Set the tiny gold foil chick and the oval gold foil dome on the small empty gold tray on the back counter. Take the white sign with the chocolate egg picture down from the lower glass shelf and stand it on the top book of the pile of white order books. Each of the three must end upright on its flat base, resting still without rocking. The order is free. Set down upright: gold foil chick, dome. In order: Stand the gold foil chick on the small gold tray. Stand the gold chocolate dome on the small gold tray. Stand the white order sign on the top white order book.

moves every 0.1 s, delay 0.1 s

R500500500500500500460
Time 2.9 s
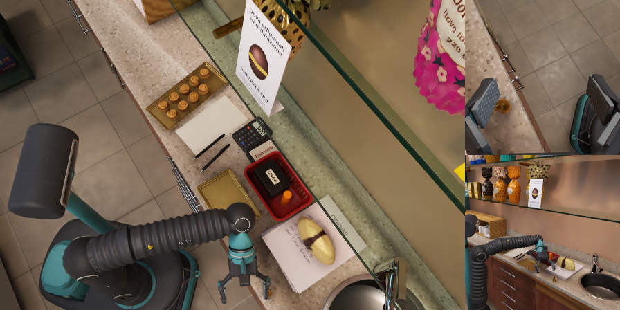C567 R507778267507564424401498490096e410748289

R500499500500498500460
R501497501501495500460
R502496501502491500500
R504497502502486500460
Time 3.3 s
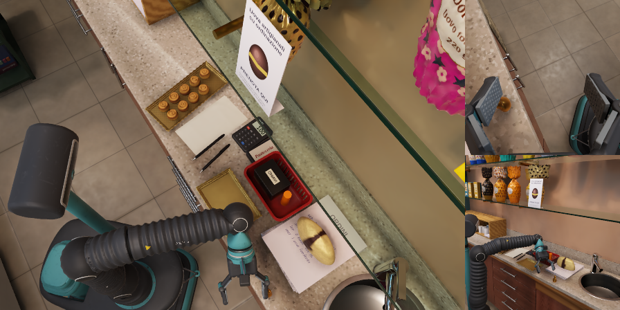C567 R508777268512565425402498483076e407748289

R504498502503482500472
R504499503504478500500
R504500503504475500500
R504500504503474500500
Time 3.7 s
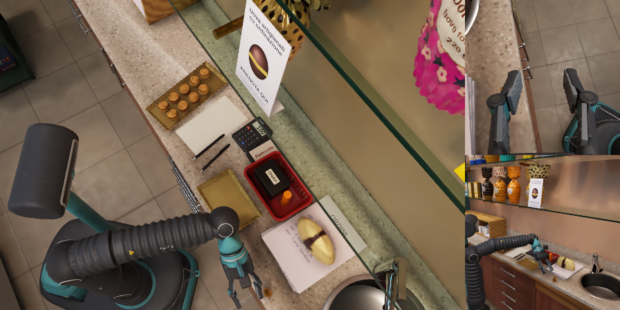C567 R509776269533569435411499454049e397748286

R504501505502474501500
R504502506502474500500
R504503506501474499500
R503504507500474499500
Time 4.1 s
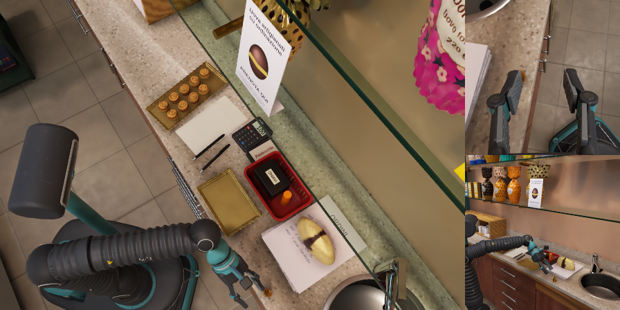C567 R511777271554570453435500424049e385749285

R503505508500475499500
R503505509500478498500
R504507508499482497500
R506510506498486497500
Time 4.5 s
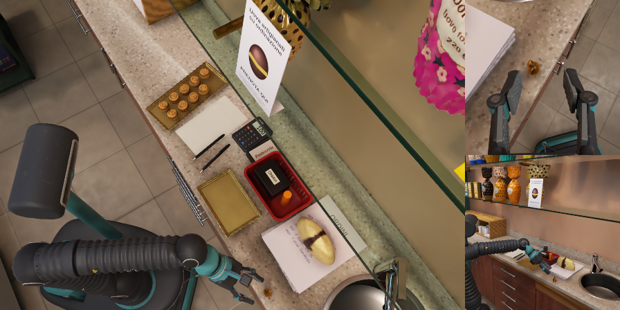C567 R513780275568568472462500408049e378751287

R507512503499491497500
R507512501500495498500
R505509500
hold
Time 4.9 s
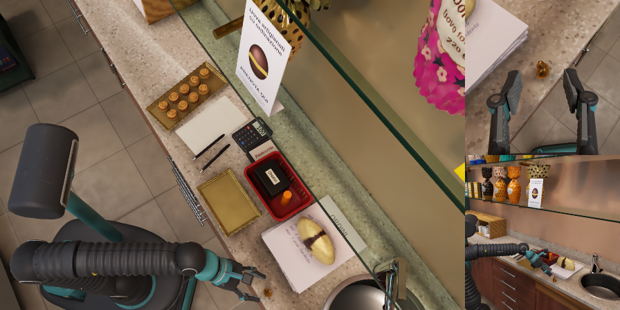C567 R515784275572566478470500404049e377751288

hold
R500501499
R503505499
R507510498500500501500
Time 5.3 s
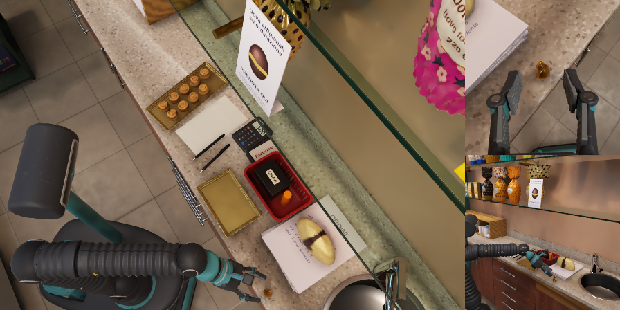C567 R516785275572566478470500404049e377751288

R511516497
R514518496
R513518496
R511514497
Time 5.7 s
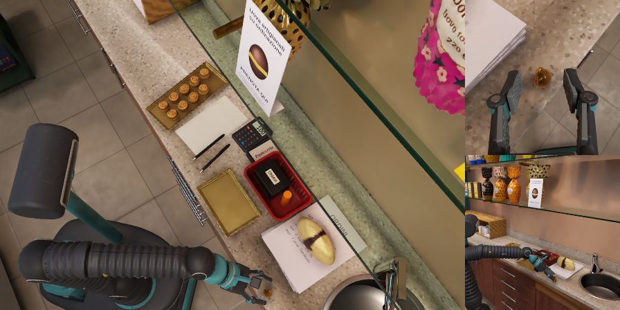C567 R521792274571567478470500404049e383750288

R509510498
R506507498
R503504499
hold
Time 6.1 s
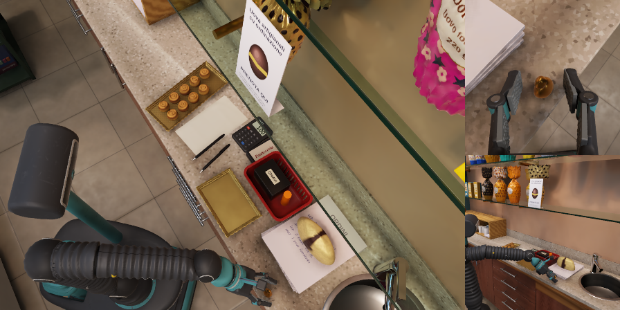C567 R524796273571567478470500404049e386749288

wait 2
R500500499500500500471
hold
R500500500
hold
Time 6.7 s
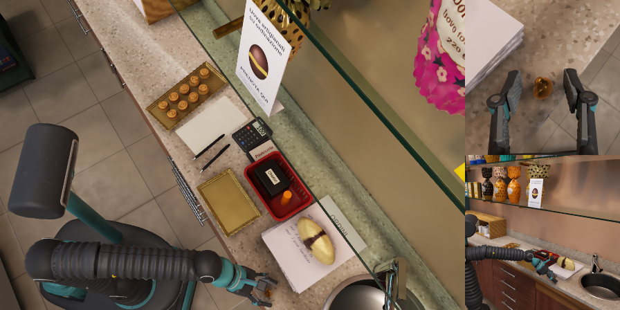C567 R524796273571567478470500404048e386749288

hold
hold
hold
hold
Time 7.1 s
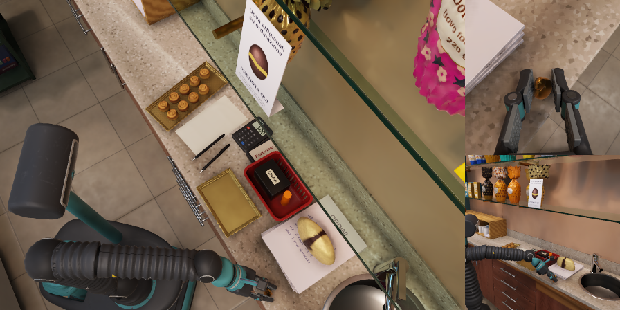C567 R524796273571567478470500404021e386749288

R500497500
R500491500
R500485500
R500480500
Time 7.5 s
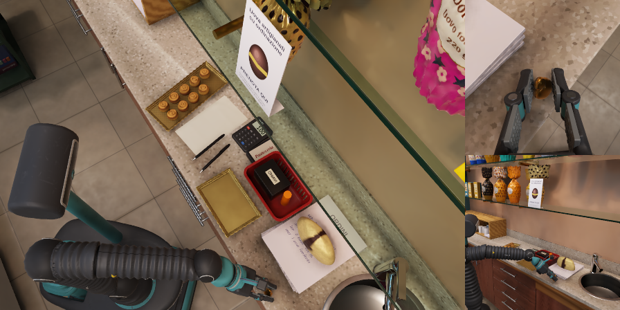C567 R524793273571567478470500404021e386749288

R500481500
R500485500
R500491500
hold
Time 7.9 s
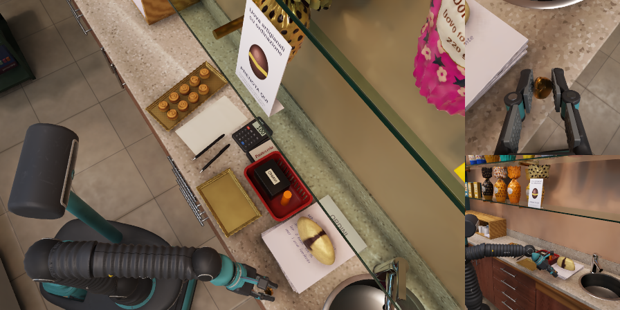C567 R524786273571567478470500404021e386749288

R500499500
hold
hold
R497500506500498500500
R492500514500496500500
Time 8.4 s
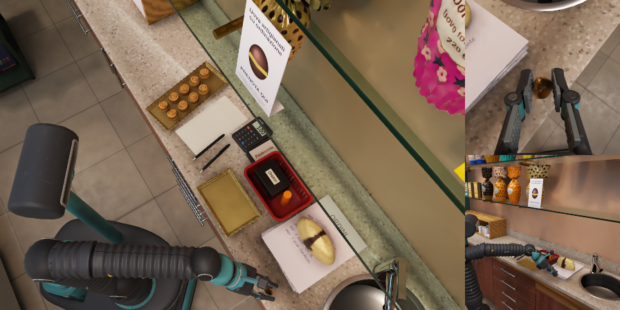C567 R524786274571567479471500404021e386749288

R487500523500493500500
R483500532500491500500
R478500540500489500500
R475499544500487500500
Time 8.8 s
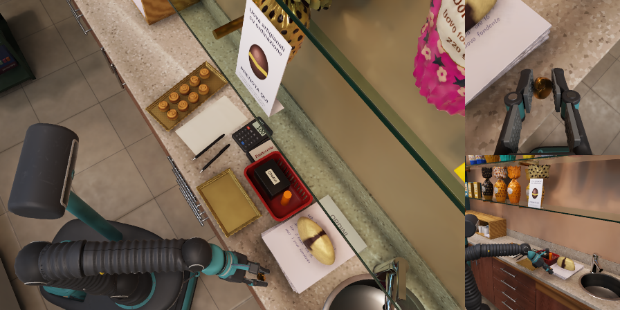C567 R517786287574566487483499401021e378751285

R474499547500486500500
R474500548501486500500
R474500547501486500500
R475500545501487501500
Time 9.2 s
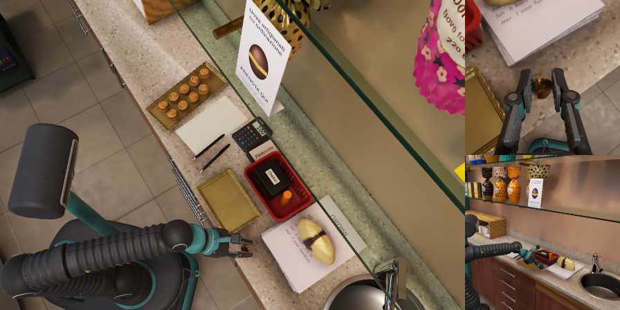C567 R506786306575566501503499400021e370754277

R478502541501488501500
R481504536501489500500
R485508528500491500500
R489512520500494501500
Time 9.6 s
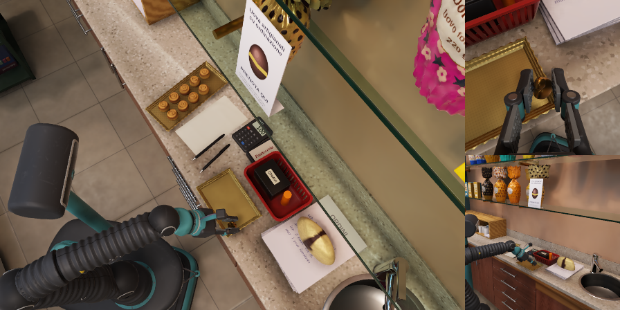C567 R497787321574566512517499402021e369755270

R494513511501496501500
R497511505
R499506501
R500502500
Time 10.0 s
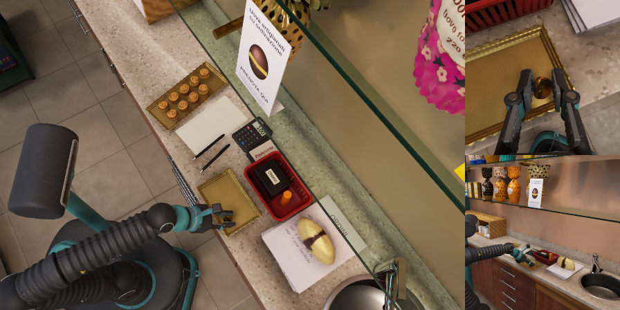C567 R496792324573566515521500402021e369756268

hold
hold
hold
R500502500
R500504500
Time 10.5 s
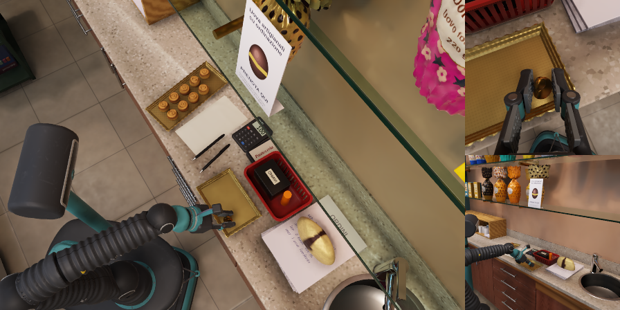C567 R496792324573566516521500402021e369756268

R500505500
R500505500
R500504501
R500504501
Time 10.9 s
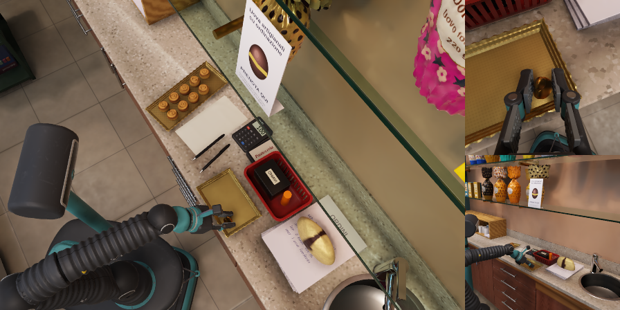C567 R496794324573566516521500402021e369756268

R500504500
R500503499
R500502500
R500502500
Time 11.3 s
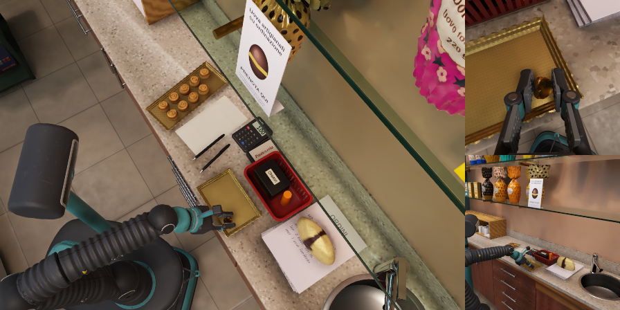C567 R496796324573566516521500402021e369756268

R500502500
R500500500
hold
hold
hold
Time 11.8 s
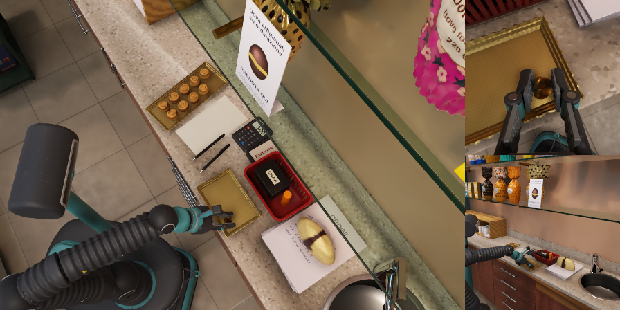C567 R496796324573566516521500402021e369756268

hold
hold
R500500500500500500513
hold
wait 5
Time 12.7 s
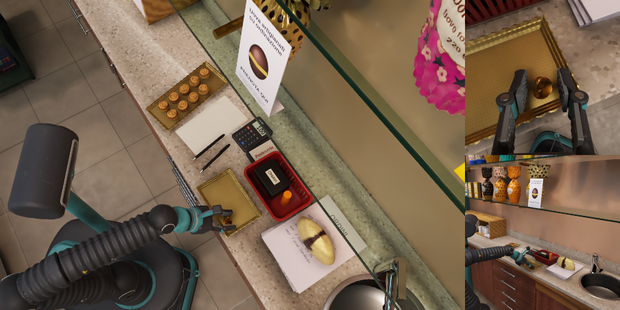C567 R496796325573566516521500402034e369756268

hold
R500498500
R500493500e500493500
R500485500e500484500
R500478500e500478500
R500476499e500478500
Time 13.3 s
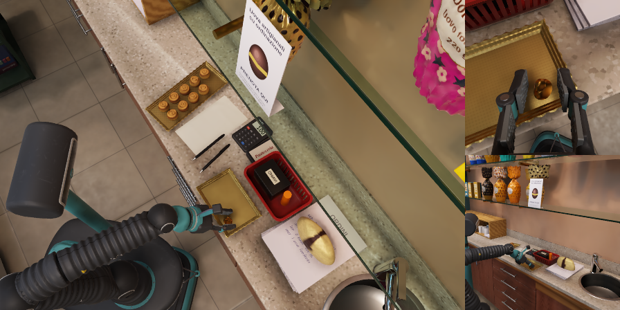C567 R496791325573566516521500402034e369750268

R500477499e500479500
R500482500e500479500
R500490500e501486500
hold
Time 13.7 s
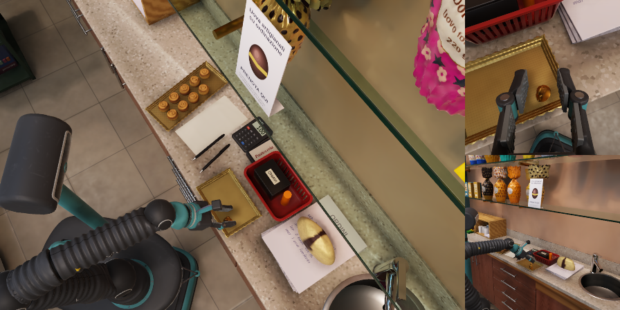C567 R496782324573566516521500402034e369742268

hold
hold
hold
R502492500500501500540
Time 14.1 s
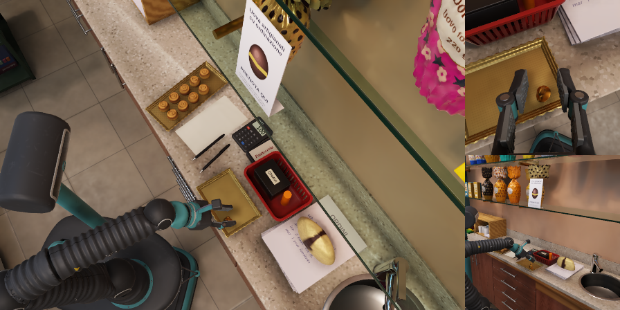C567 R496782324573566516521500402034e369742268

R505486499500503501540
R514483497500507502540
R523484494500511504540
R532486492500516505540
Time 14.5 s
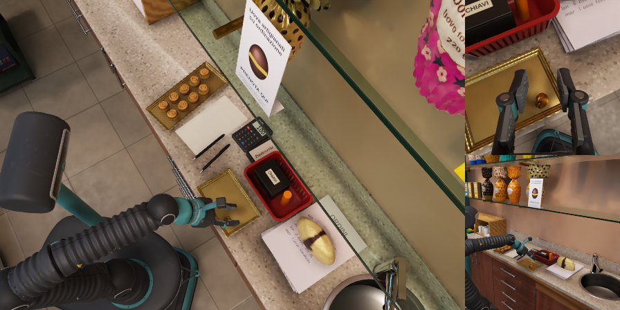C567 R500777323573568510514501401035e372741270

R538488492500519504540
R541489493499521503535
R542489493499522503500
R542490493500522502500
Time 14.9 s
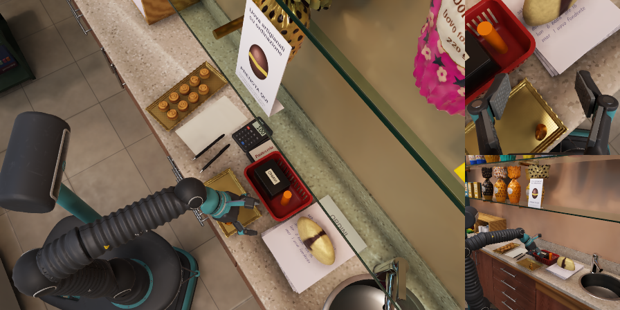C567 R518771320567573488482500402074e394735282

R541491493500522501500
R540493494499522500500
R540494494499522500500
R539495494499521499500
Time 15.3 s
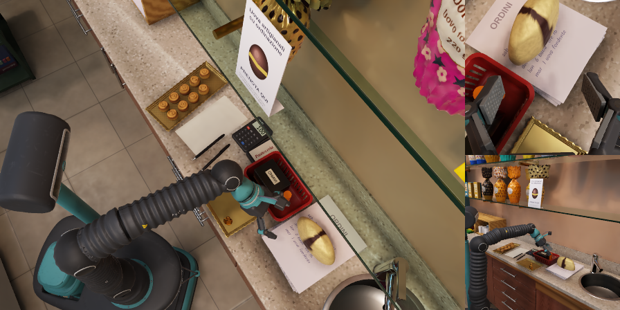C567 R535768317558574467452500413088e415735293

R537496494499520499500
R532498494498519498500
R528500493498517498500
R524502494499513498500
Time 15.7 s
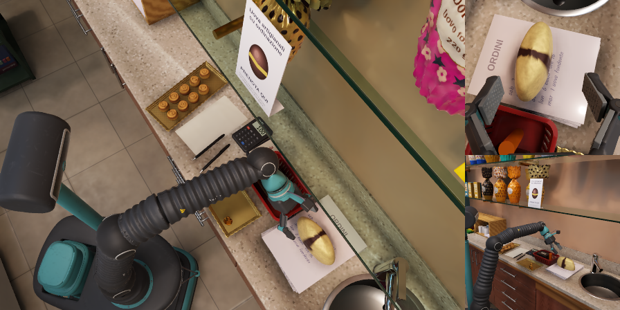C567 R549767314548573451429499429088e435740302

R522504494499510499500
R517505495499506499500
R512506496
R506502497500501499500
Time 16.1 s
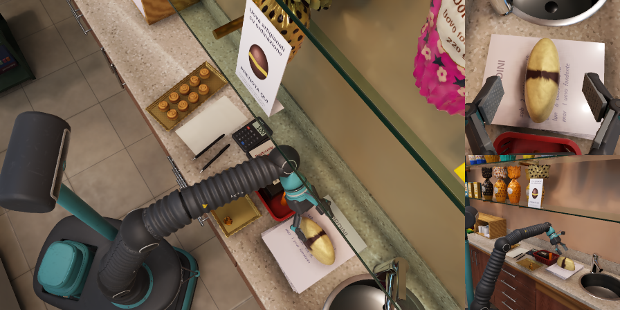C567 R557769312544572446423500437089e444744305

hold
hold
hold
R500506499
R501514497
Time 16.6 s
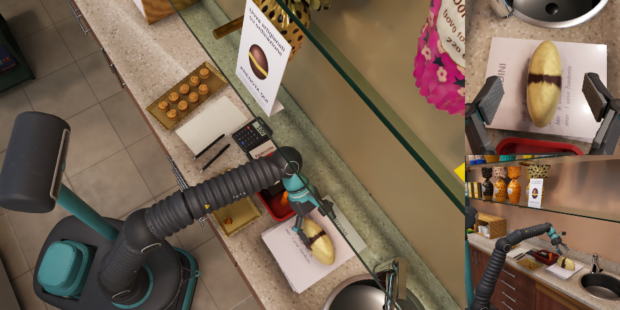C567 R557769312544572446422500437088e445744305

R502523495
R503528494500499500500
R503530495
R503528496
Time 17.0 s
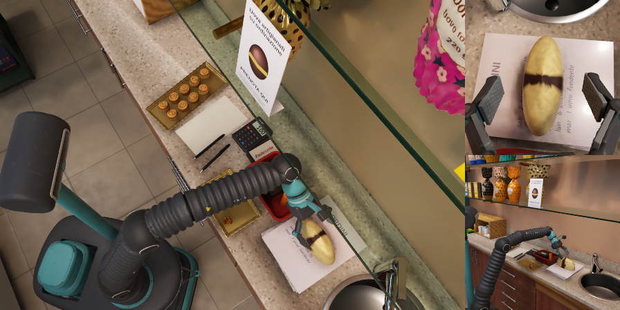C567 R558778310544572446423500437088e444743304

R502524497
R502519497
R501514497
R501510498
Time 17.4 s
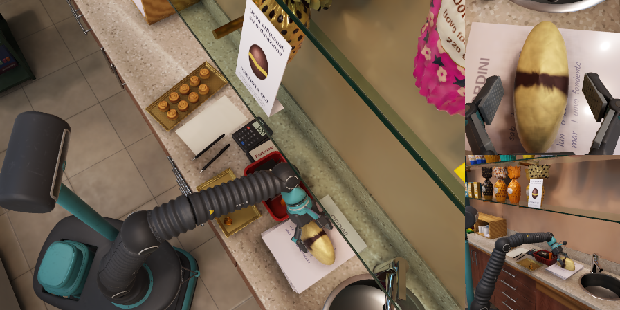C567 R559789309544572446423500436088e444743304

R500505499
hold
hold
R500500500500500500469
hold
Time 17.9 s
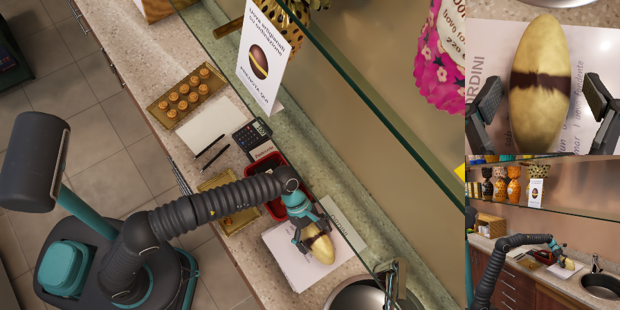C567 R559791308544572446423500436089e444743304

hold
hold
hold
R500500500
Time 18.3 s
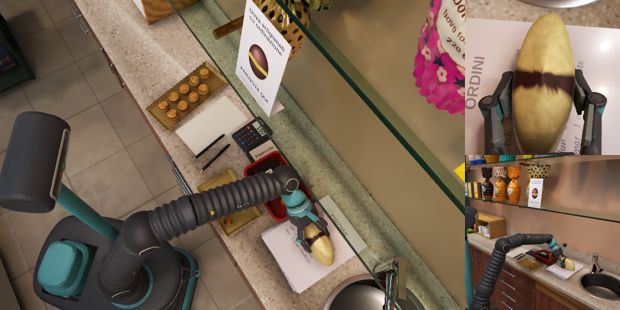C567 R559791308544572446423500436060e444743304

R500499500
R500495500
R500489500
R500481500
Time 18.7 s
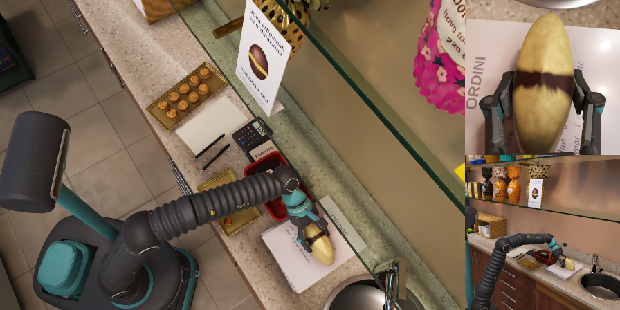C567 R560789308544572446423500436059e444743304

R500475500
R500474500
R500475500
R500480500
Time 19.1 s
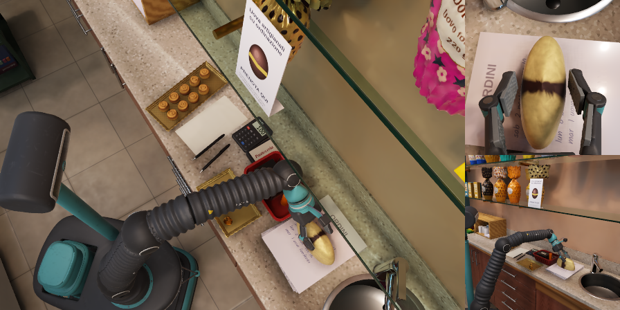C567 R560778308544572446423500436060e444744304

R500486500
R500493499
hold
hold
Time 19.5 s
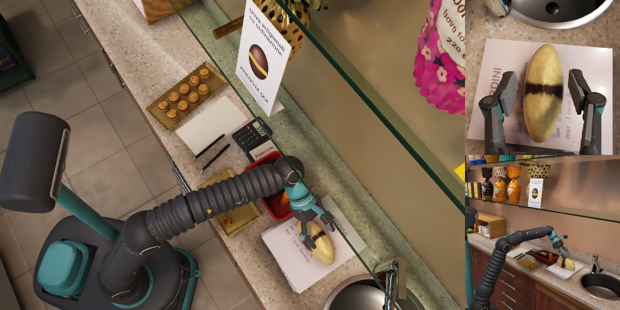C567 R560774308544572446423500436060e445744304

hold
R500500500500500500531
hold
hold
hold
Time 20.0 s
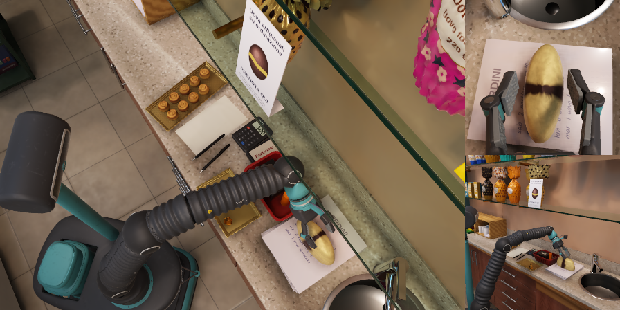C567 R560774308544572446423500436058e445744304

hold
hold
hold
hold
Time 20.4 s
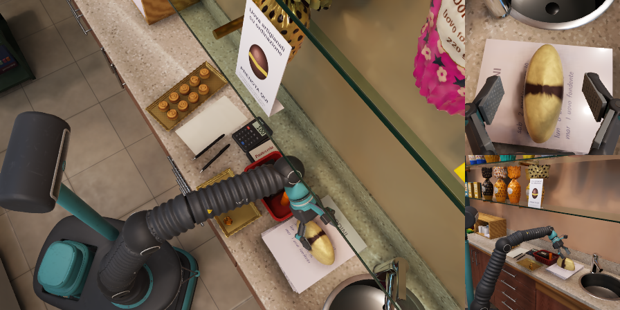C567 R560774308544572446423500436088e445744304

R499503500
R499510501
R499518502
R499525501
R500526500
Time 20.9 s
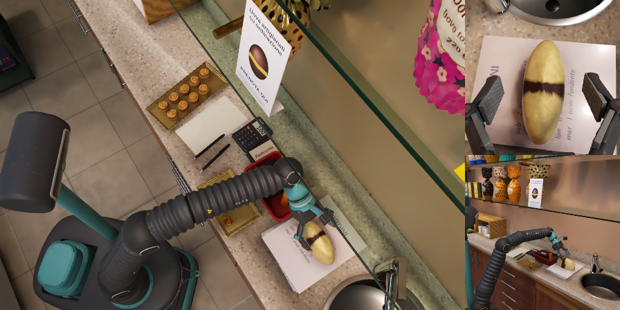C567 R559780309544572446423500436088e444743304

R501524499
R501519498
R500514498
R500508499
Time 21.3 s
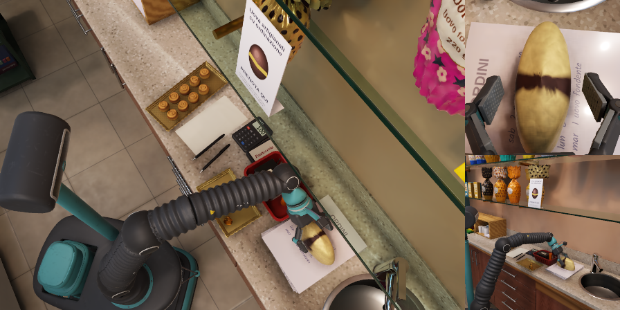C567 R560789309544572446423500436088e444743304

hold
hold
hold
R500500500500500500469
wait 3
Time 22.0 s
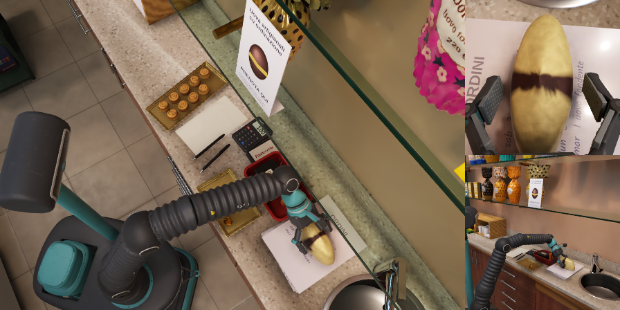C567 R560791308544572446423500436088e444744304

hold
hold
hold
hold
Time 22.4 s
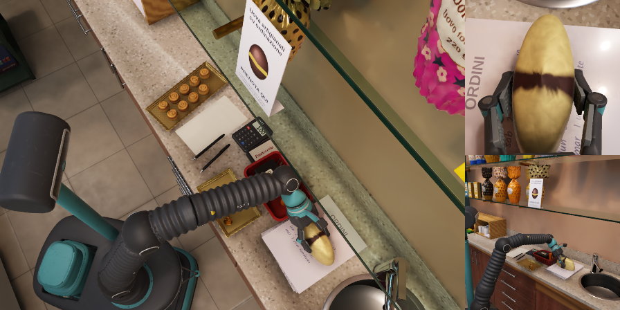C567 R560791308544572446423500436060e444744304

R500497500
R500492500
R500485500
R499478500
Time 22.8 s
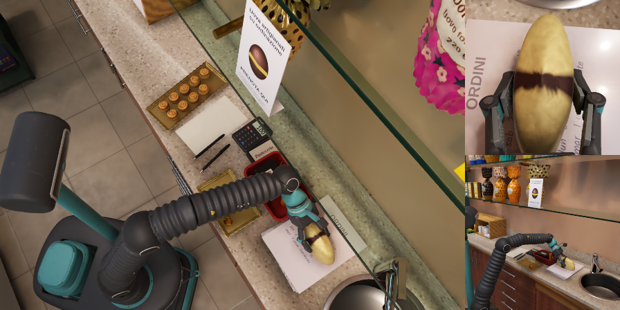C567 R560789308544572446423500436059e444743304

R500474500
R500473500
R500477500
R499482500
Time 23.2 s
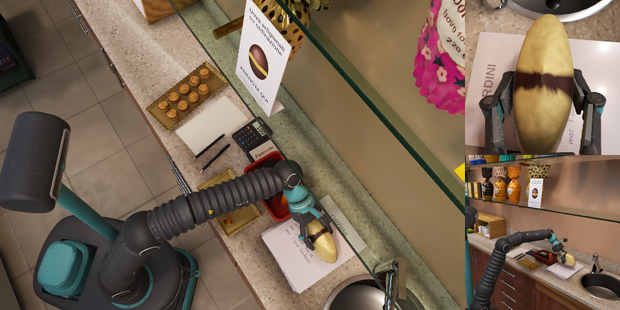C567 R560778308544572446423500436059e445744304

R500489500
hold
hold
hold
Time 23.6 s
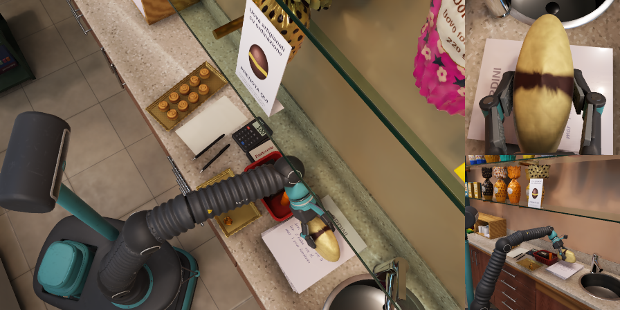C567 R560775309544572446423500436059e445744304

R495495502
R488492505500499500500
R480490510500498499500
R474492514500498500500
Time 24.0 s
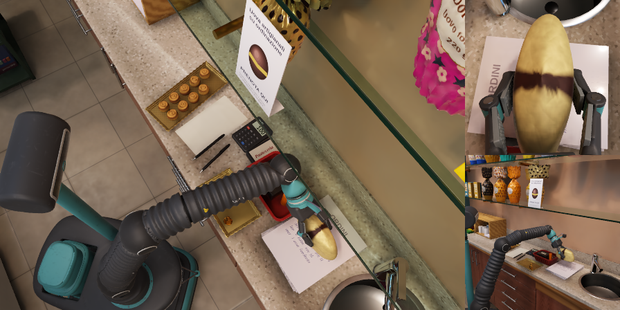C567 R556773310545572447423500436059e443743304

R465493518500497500500
R459497521500496500500
R455500523500496500500
R455504524500496501500
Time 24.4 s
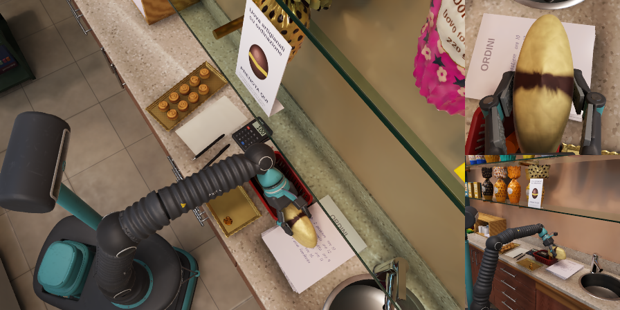C567 R539771319548571449427500431059e427738301

R454505524500497501500
R454505524500497500500
R454505524500496500500
R454505524500496501500
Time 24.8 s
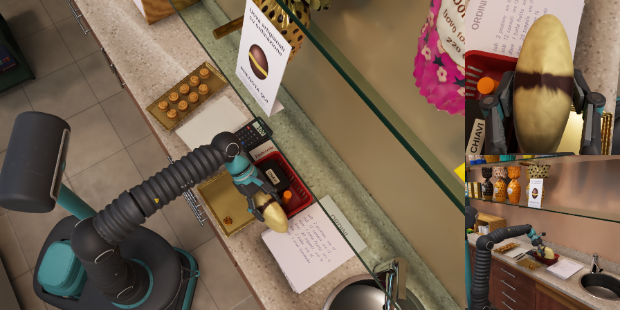C567 R519773329551571451431500427059e415735297

R455507524501496501500
R457511523501497501500
R464518518500497501500
R474526513500498501500
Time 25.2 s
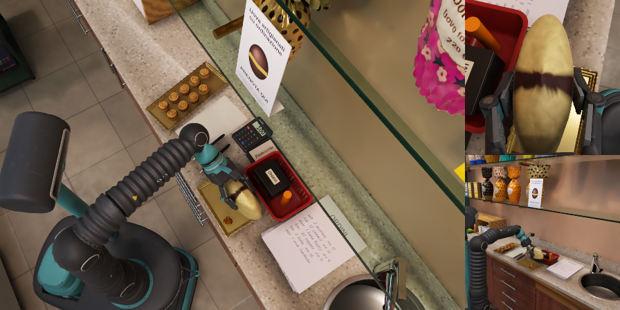C567 R502778339554571454435500424059e407734292

R485528508
R494526504
R498520501
R499513500
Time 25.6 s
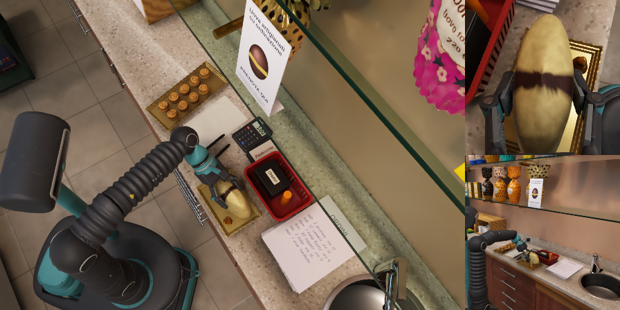C567 R498789341554571455436500423059e407734292

R500506501
hold
hold
hold
R499501500
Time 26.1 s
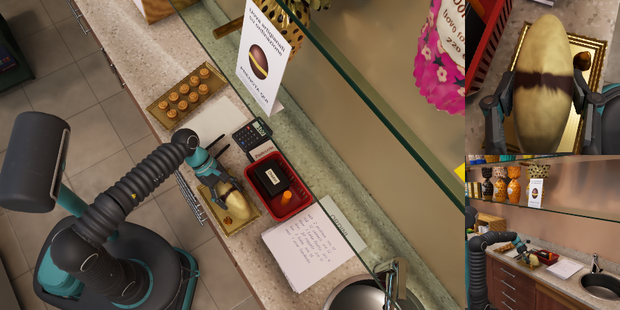C567 R498791341554571455436500423059e407734292

R499502500
R500503500
R500504500
R500504500
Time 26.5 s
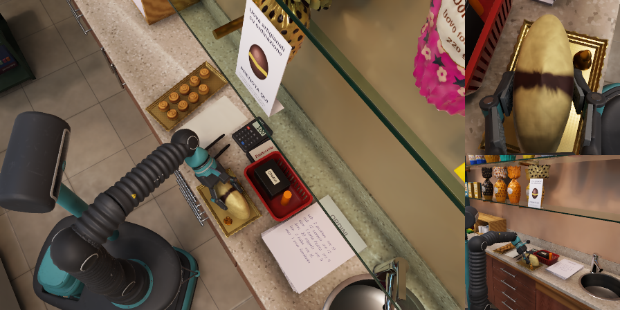C567 R498792341554571455436500423059e407734292

R500504500
R500504500
R500504499
R500503500501499500500
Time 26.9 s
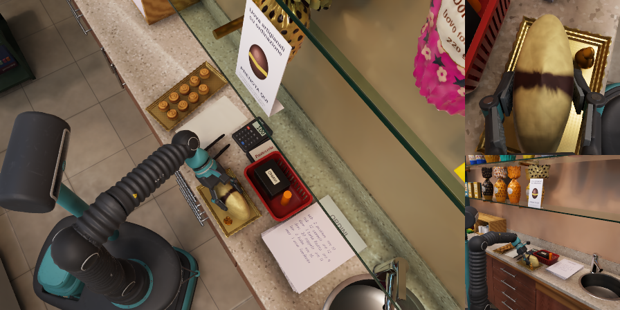C567 R498794341554571455436500423059e408734293

R500502500
R499502500
R499502500
R500502500
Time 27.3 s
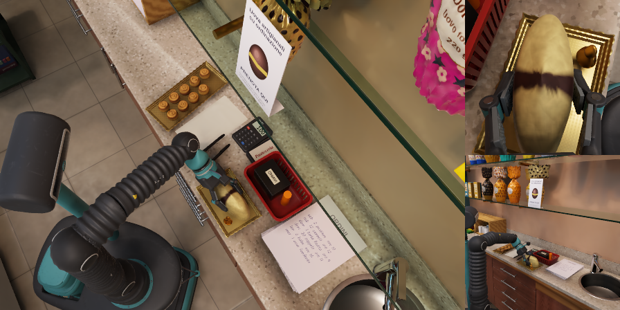C567 R498795341554572456436501423059e407734292

R500499500
R500499500
hold
hold
hold
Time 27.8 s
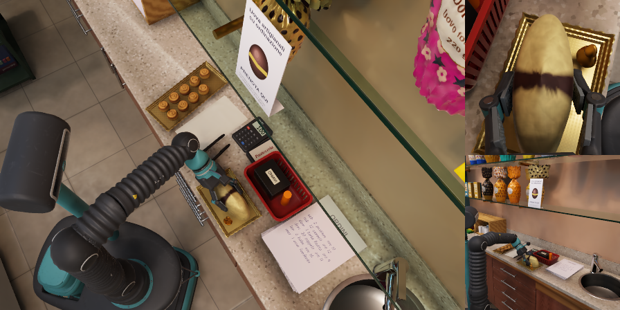C567 R498795341554572456436500423059e407734292

hold
R500500500500500500513
hold
hold
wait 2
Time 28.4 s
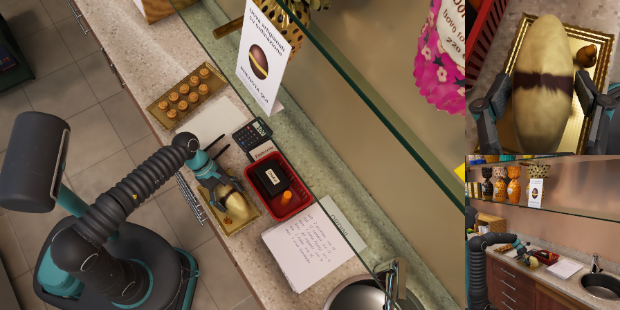C567 R498795341554572456436500423072e407734292

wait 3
R499492500
R498482501
R497470502
R496460504
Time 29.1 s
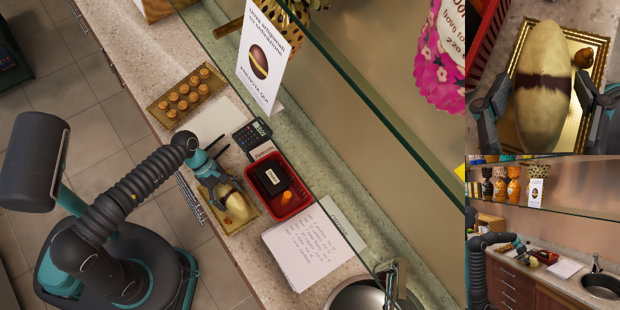C567 R497791341554572456436501423072e407734292

R496450505499496497500
R498446505497491493500
R503451502496486489500
R508459500495482486500
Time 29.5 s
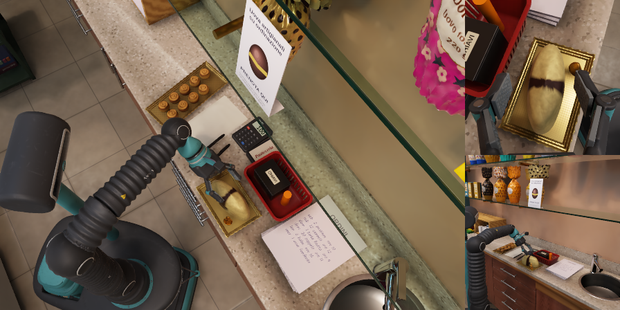C567 R496769343562567460444503418072e403734287

R510463499495479483500
R511465500495479482500
R511465500496479482500
R510464500496480481500
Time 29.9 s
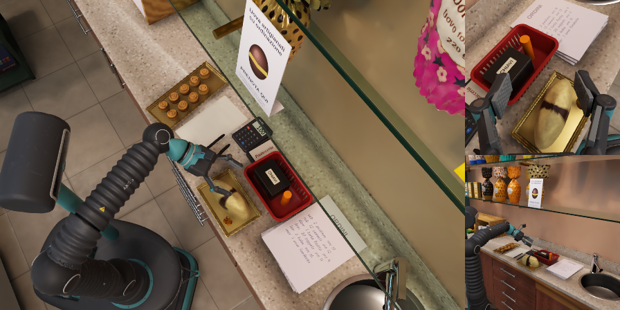C567 R500754343585547477471506405072e396735276

R508462499497480481500
R508461500498480481500
R507458499500480480500
R506456499501480480500
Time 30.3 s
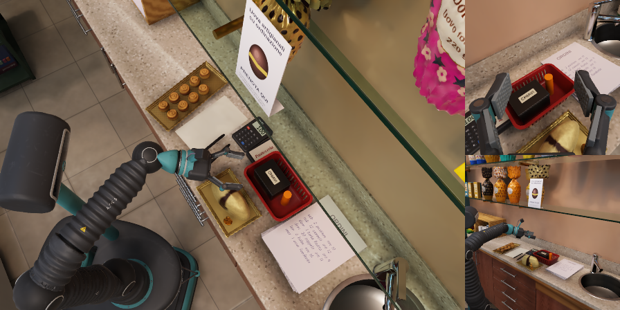C567 R504739343597525499497506400072e389737268

R504454498502479481500
R503453498503478483500
R501451497505478484500
R500449497506477485500
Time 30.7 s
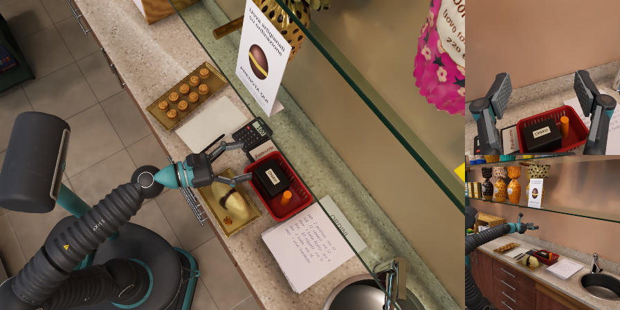C567 R506718343595496532532506405072e375740267

R498448497506476487500
R498447496505475489500
R498446496503474491500
R501449498502473493500
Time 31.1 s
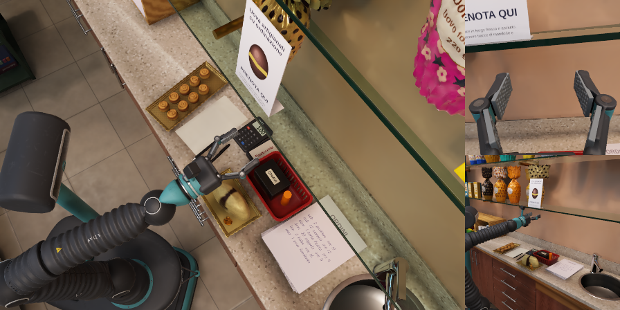C567 R505696342576478561563504422072e375738280

R504454499501473495500
R508460498501472498500
R511465497501472500500
R514470497501472502500
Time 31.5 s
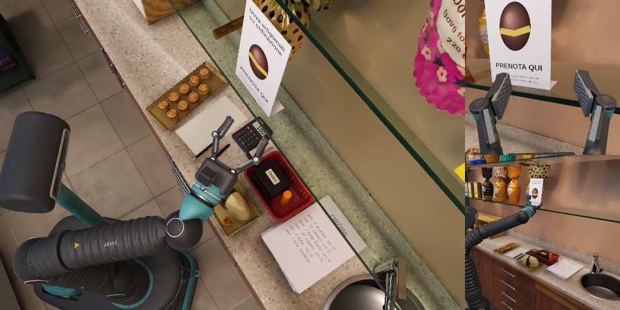C567 R507677341546474585588501452072e397734288

R514474497502473503500
R515479497503473504500
R513485499504475504500
R512491500504478504500
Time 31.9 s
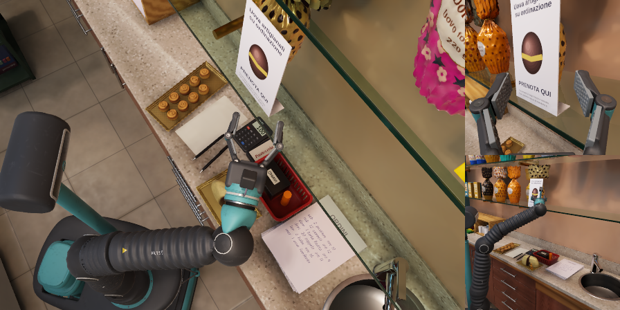C567 R513667340513474596599507489072e429737287

R509495503503481503500
R510499506502484502500
R510500509501489501500
R508500509501494501500
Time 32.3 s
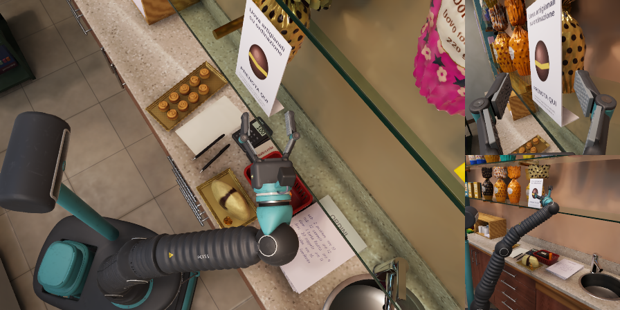C567 R516665341492472596599510511072e446743287

R505500506
R502500502501499500500
hold
hold
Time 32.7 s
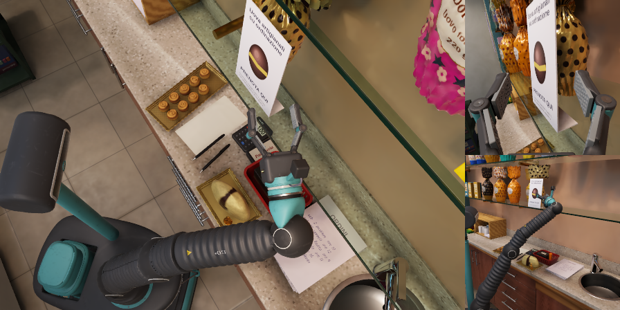C567 R518665344487471595598511517072e455747288

R499499506501500500488
R497499514
R496500523
R496500526
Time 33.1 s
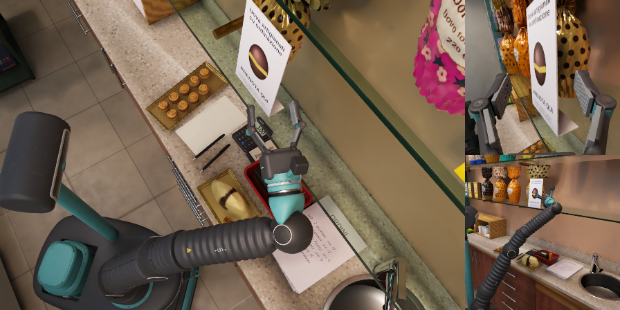C567 R517665348487470595598511517067e453746290

R497500525
R497499521500500500500
R498500516
R498500510
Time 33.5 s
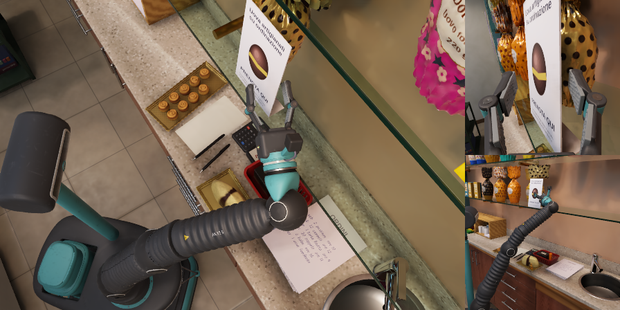C567 R516665358486470595598511517060e452746294

R499500505
hold
R500500500
hold
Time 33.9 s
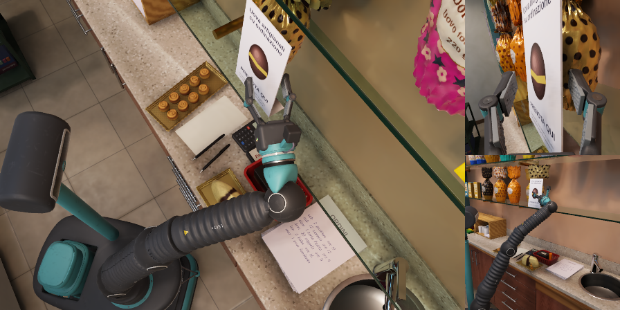C567 R516665360487470595598511517060e452746295

R499500499500500500460
R500500500500500500460
R500500500500500500460
hold
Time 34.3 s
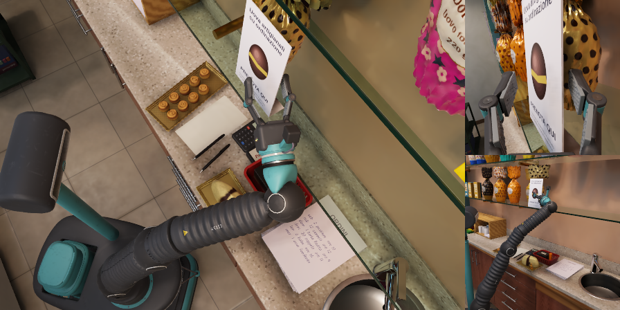C567 R516665360487471595598511517060e452746295

hold
hold
hold
R500500500500500500460
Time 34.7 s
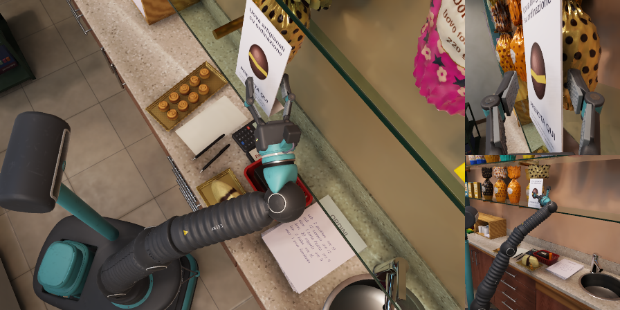C567 R516665360487471595598511517042e452746295

R500500500500500500460
R500500500500500500477
hold
hold
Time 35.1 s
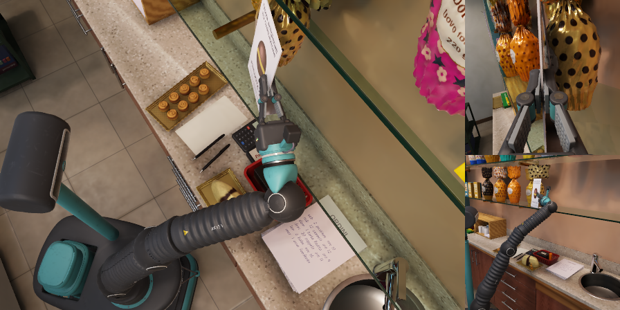C567 R516665360487471595598511517001e452746295

R499499499
R497496498
R495492497
R495491497
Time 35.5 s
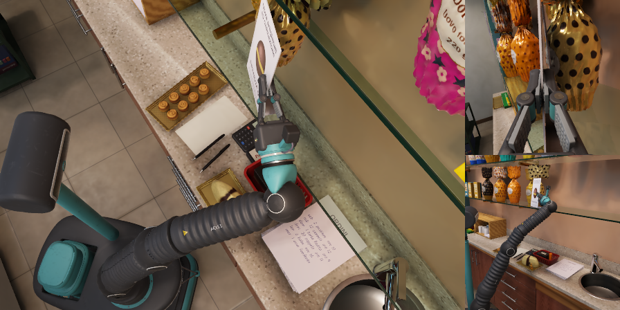C567 R515664360487471595598511517001e452746295

R496493497
R498496498
R499498499
hold
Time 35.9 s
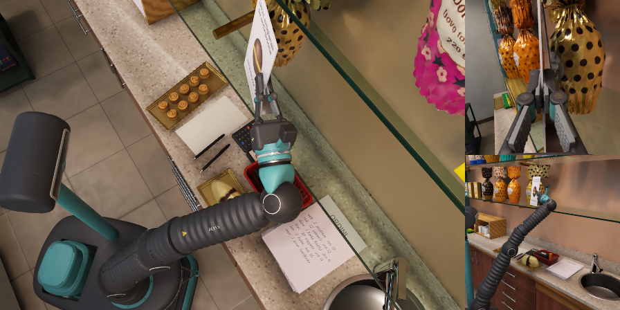C567 R514662359487471595598511517001e454747295

hold
R493499495
R485499490
R474498483500501500500
R467499479500502500500
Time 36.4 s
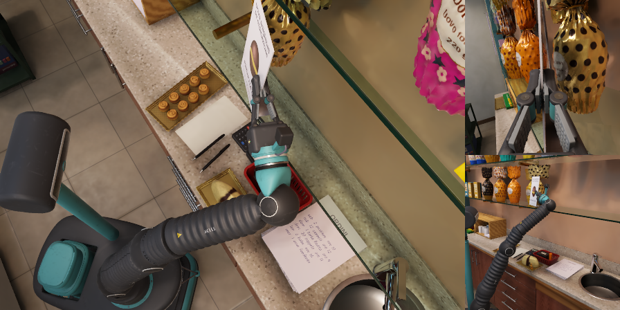C567 R511662357486470594598511517001e448744293

R458498474500503500500
R455500471499503500500
R457507468499503500500
R464516467499504500500
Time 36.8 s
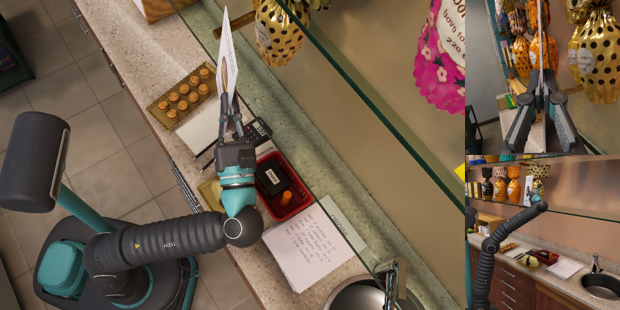C567 R495661346490469595598511514001e422736288

R478529468499506500500
R493541470499507499500
R507548474499507500500
R513549477499507500500
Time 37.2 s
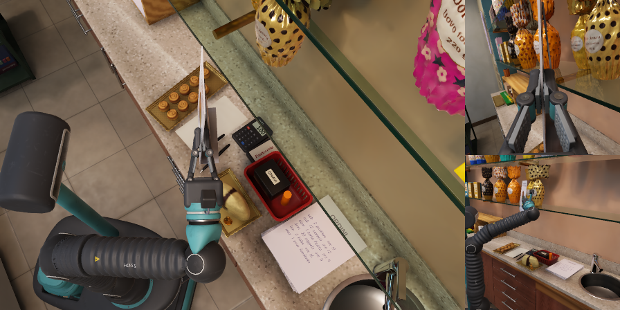C567 R485676331500469595599511504001e397734289

R516549479499507500500
R517550479499507500500
R517550479499507500500
R516549479499508500500
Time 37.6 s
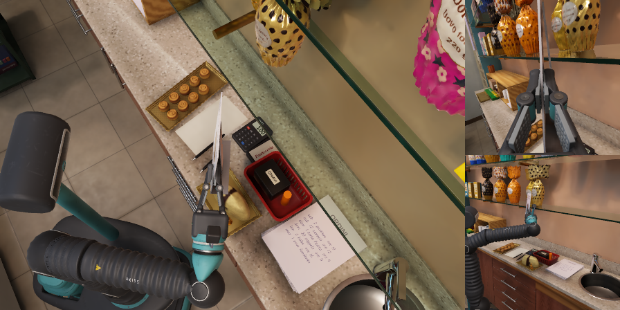C567 R491697322510470595599511493001e394735291

R517548479499508500500
R520548479500507500500
R525546479500507500500
R529544479499507500500
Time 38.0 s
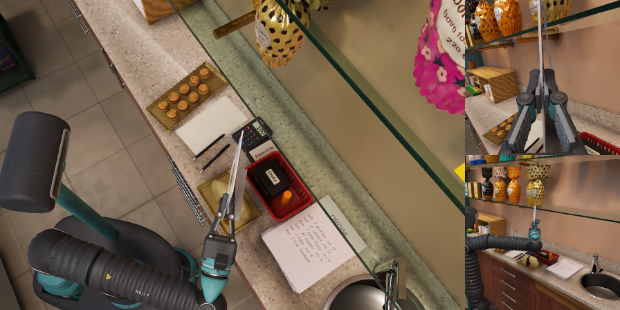C567 R499717313520469593598511482001e397734290

R534541480499506501500
R538537481500506501500
R541533482500506500500
R544530483500505500500
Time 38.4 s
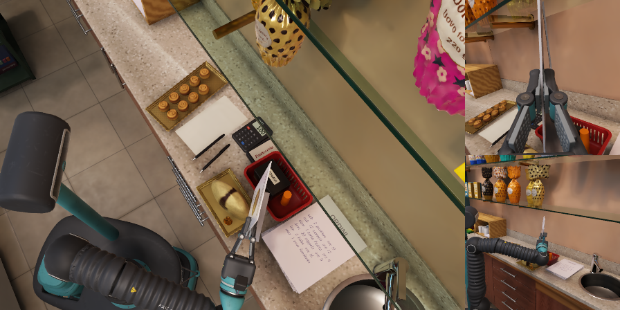C567 R514734304529470591596511473001e411734285

R547527484500505500500
R548526485500505500500
R545528485500505500500
R541531486500504500500
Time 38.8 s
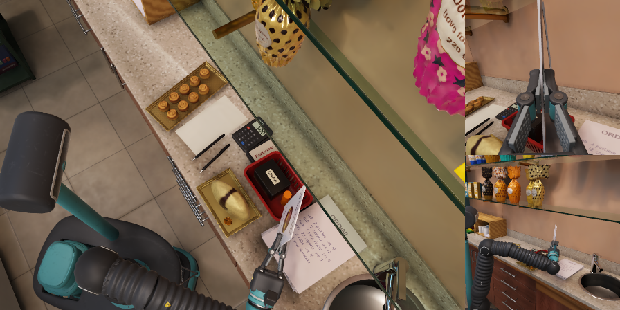C567 R534746297535470589594511467001e429738278

R531534490500503500500
R521537494500502500500
R510534497
R504529498500501501500
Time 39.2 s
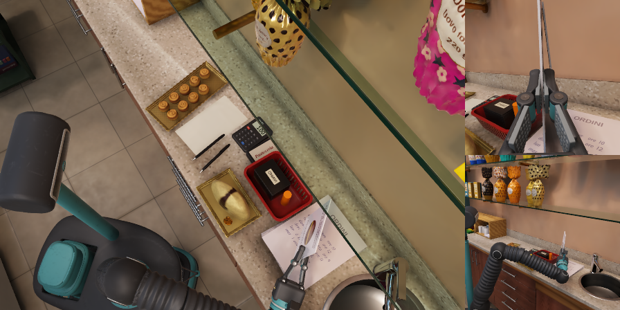C567 R545761294538470588593510464001e441742274

R500520500
R500514500
R500507500
hold
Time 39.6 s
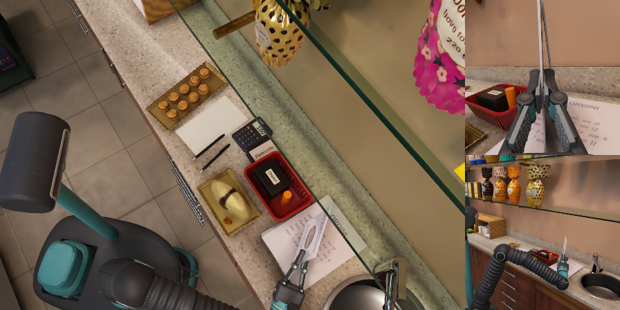C567 R546769293539470587592511463001e443743273

hold
R500500500
R500502500
R500505501
R499506501500500499500
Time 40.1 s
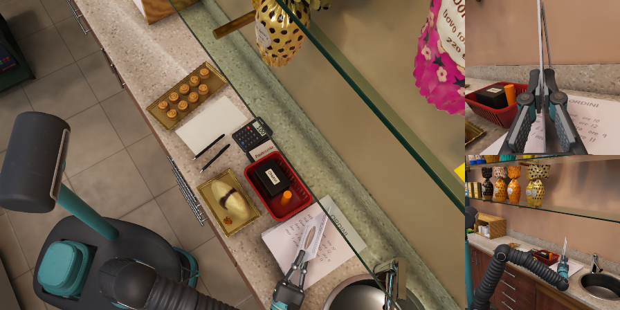C567 R546770293539471587592511463001e443743273

R500505501
R500504500
R500503500
R500502500
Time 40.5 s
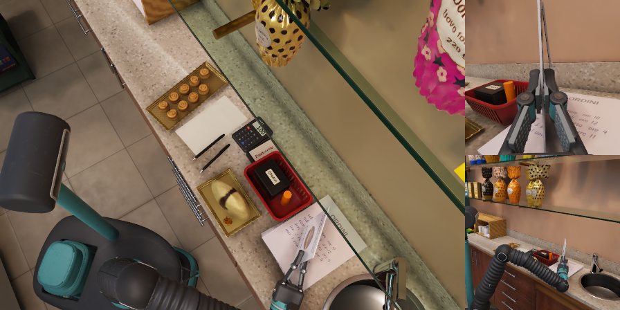C567 R546772294538470587592510463001e444743273

R500502500
R500502500
R500502500
R500500500
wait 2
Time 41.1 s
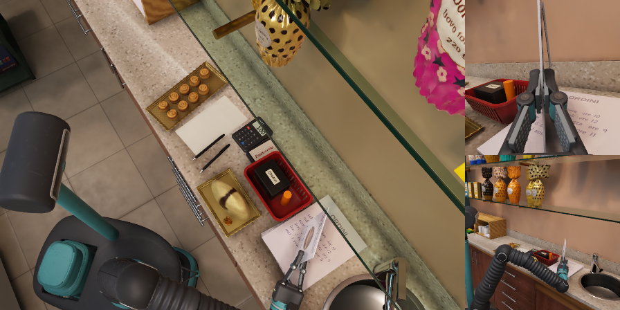C567 R546773294538470587592510463001e444743273

hold
hold
hold
R500500500500500500534
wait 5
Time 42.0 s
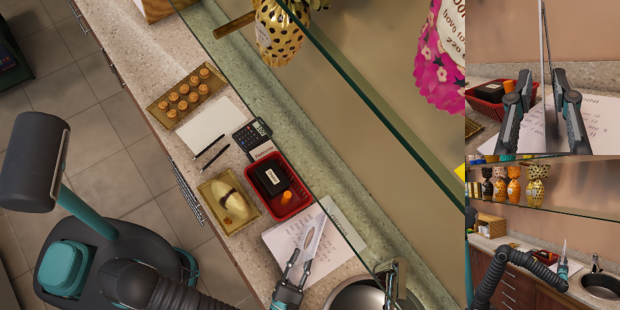C567 R546773294538470587592510463041e444743273

R500499499
R498497494
R495493489
R492488481
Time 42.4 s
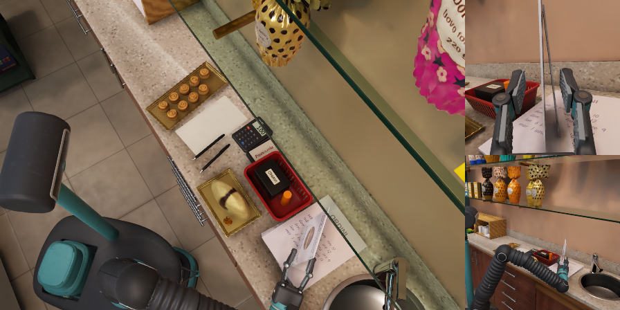C567 R545771291539470587592510463040e443743272

R489483476
R488477474
R489474475
R491476479
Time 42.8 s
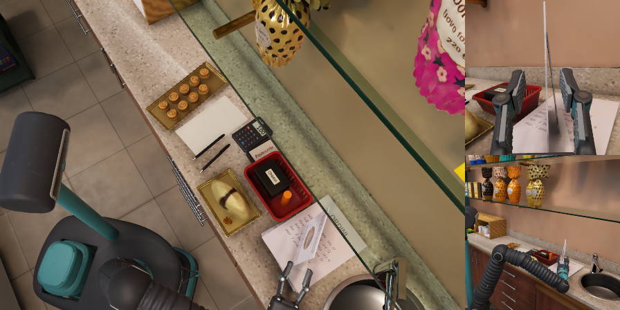C567 R540762281539470587592510463040e439742270

R493480484
R495484489
R496489493
R498495497
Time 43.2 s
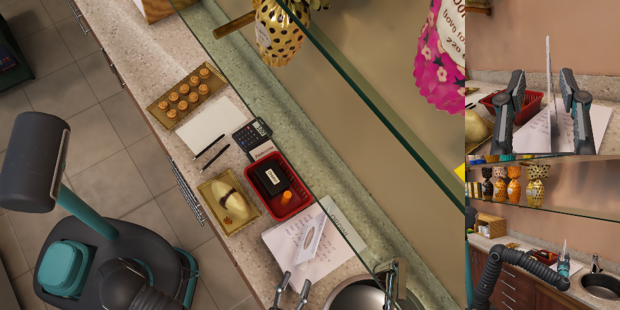C567 R538755276538471587592510463040e436741270

hold
hold
R500500500
hold
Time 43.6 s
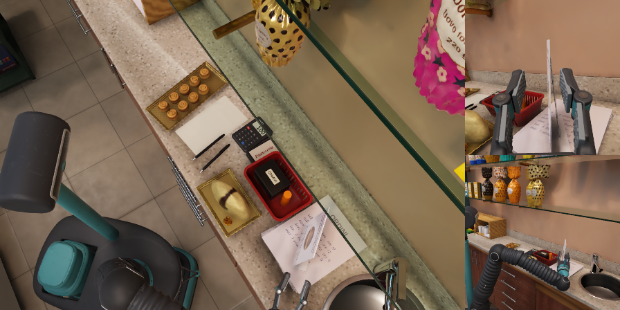C567 R538755275538470587592510463040e436741270

hold
hold
hold
hold
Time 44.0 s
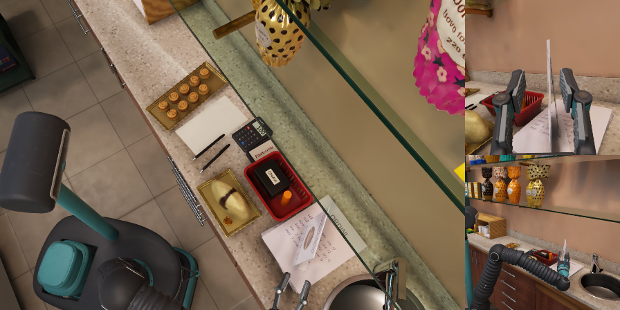C567 R538755275538470587592510463040e436741270

done
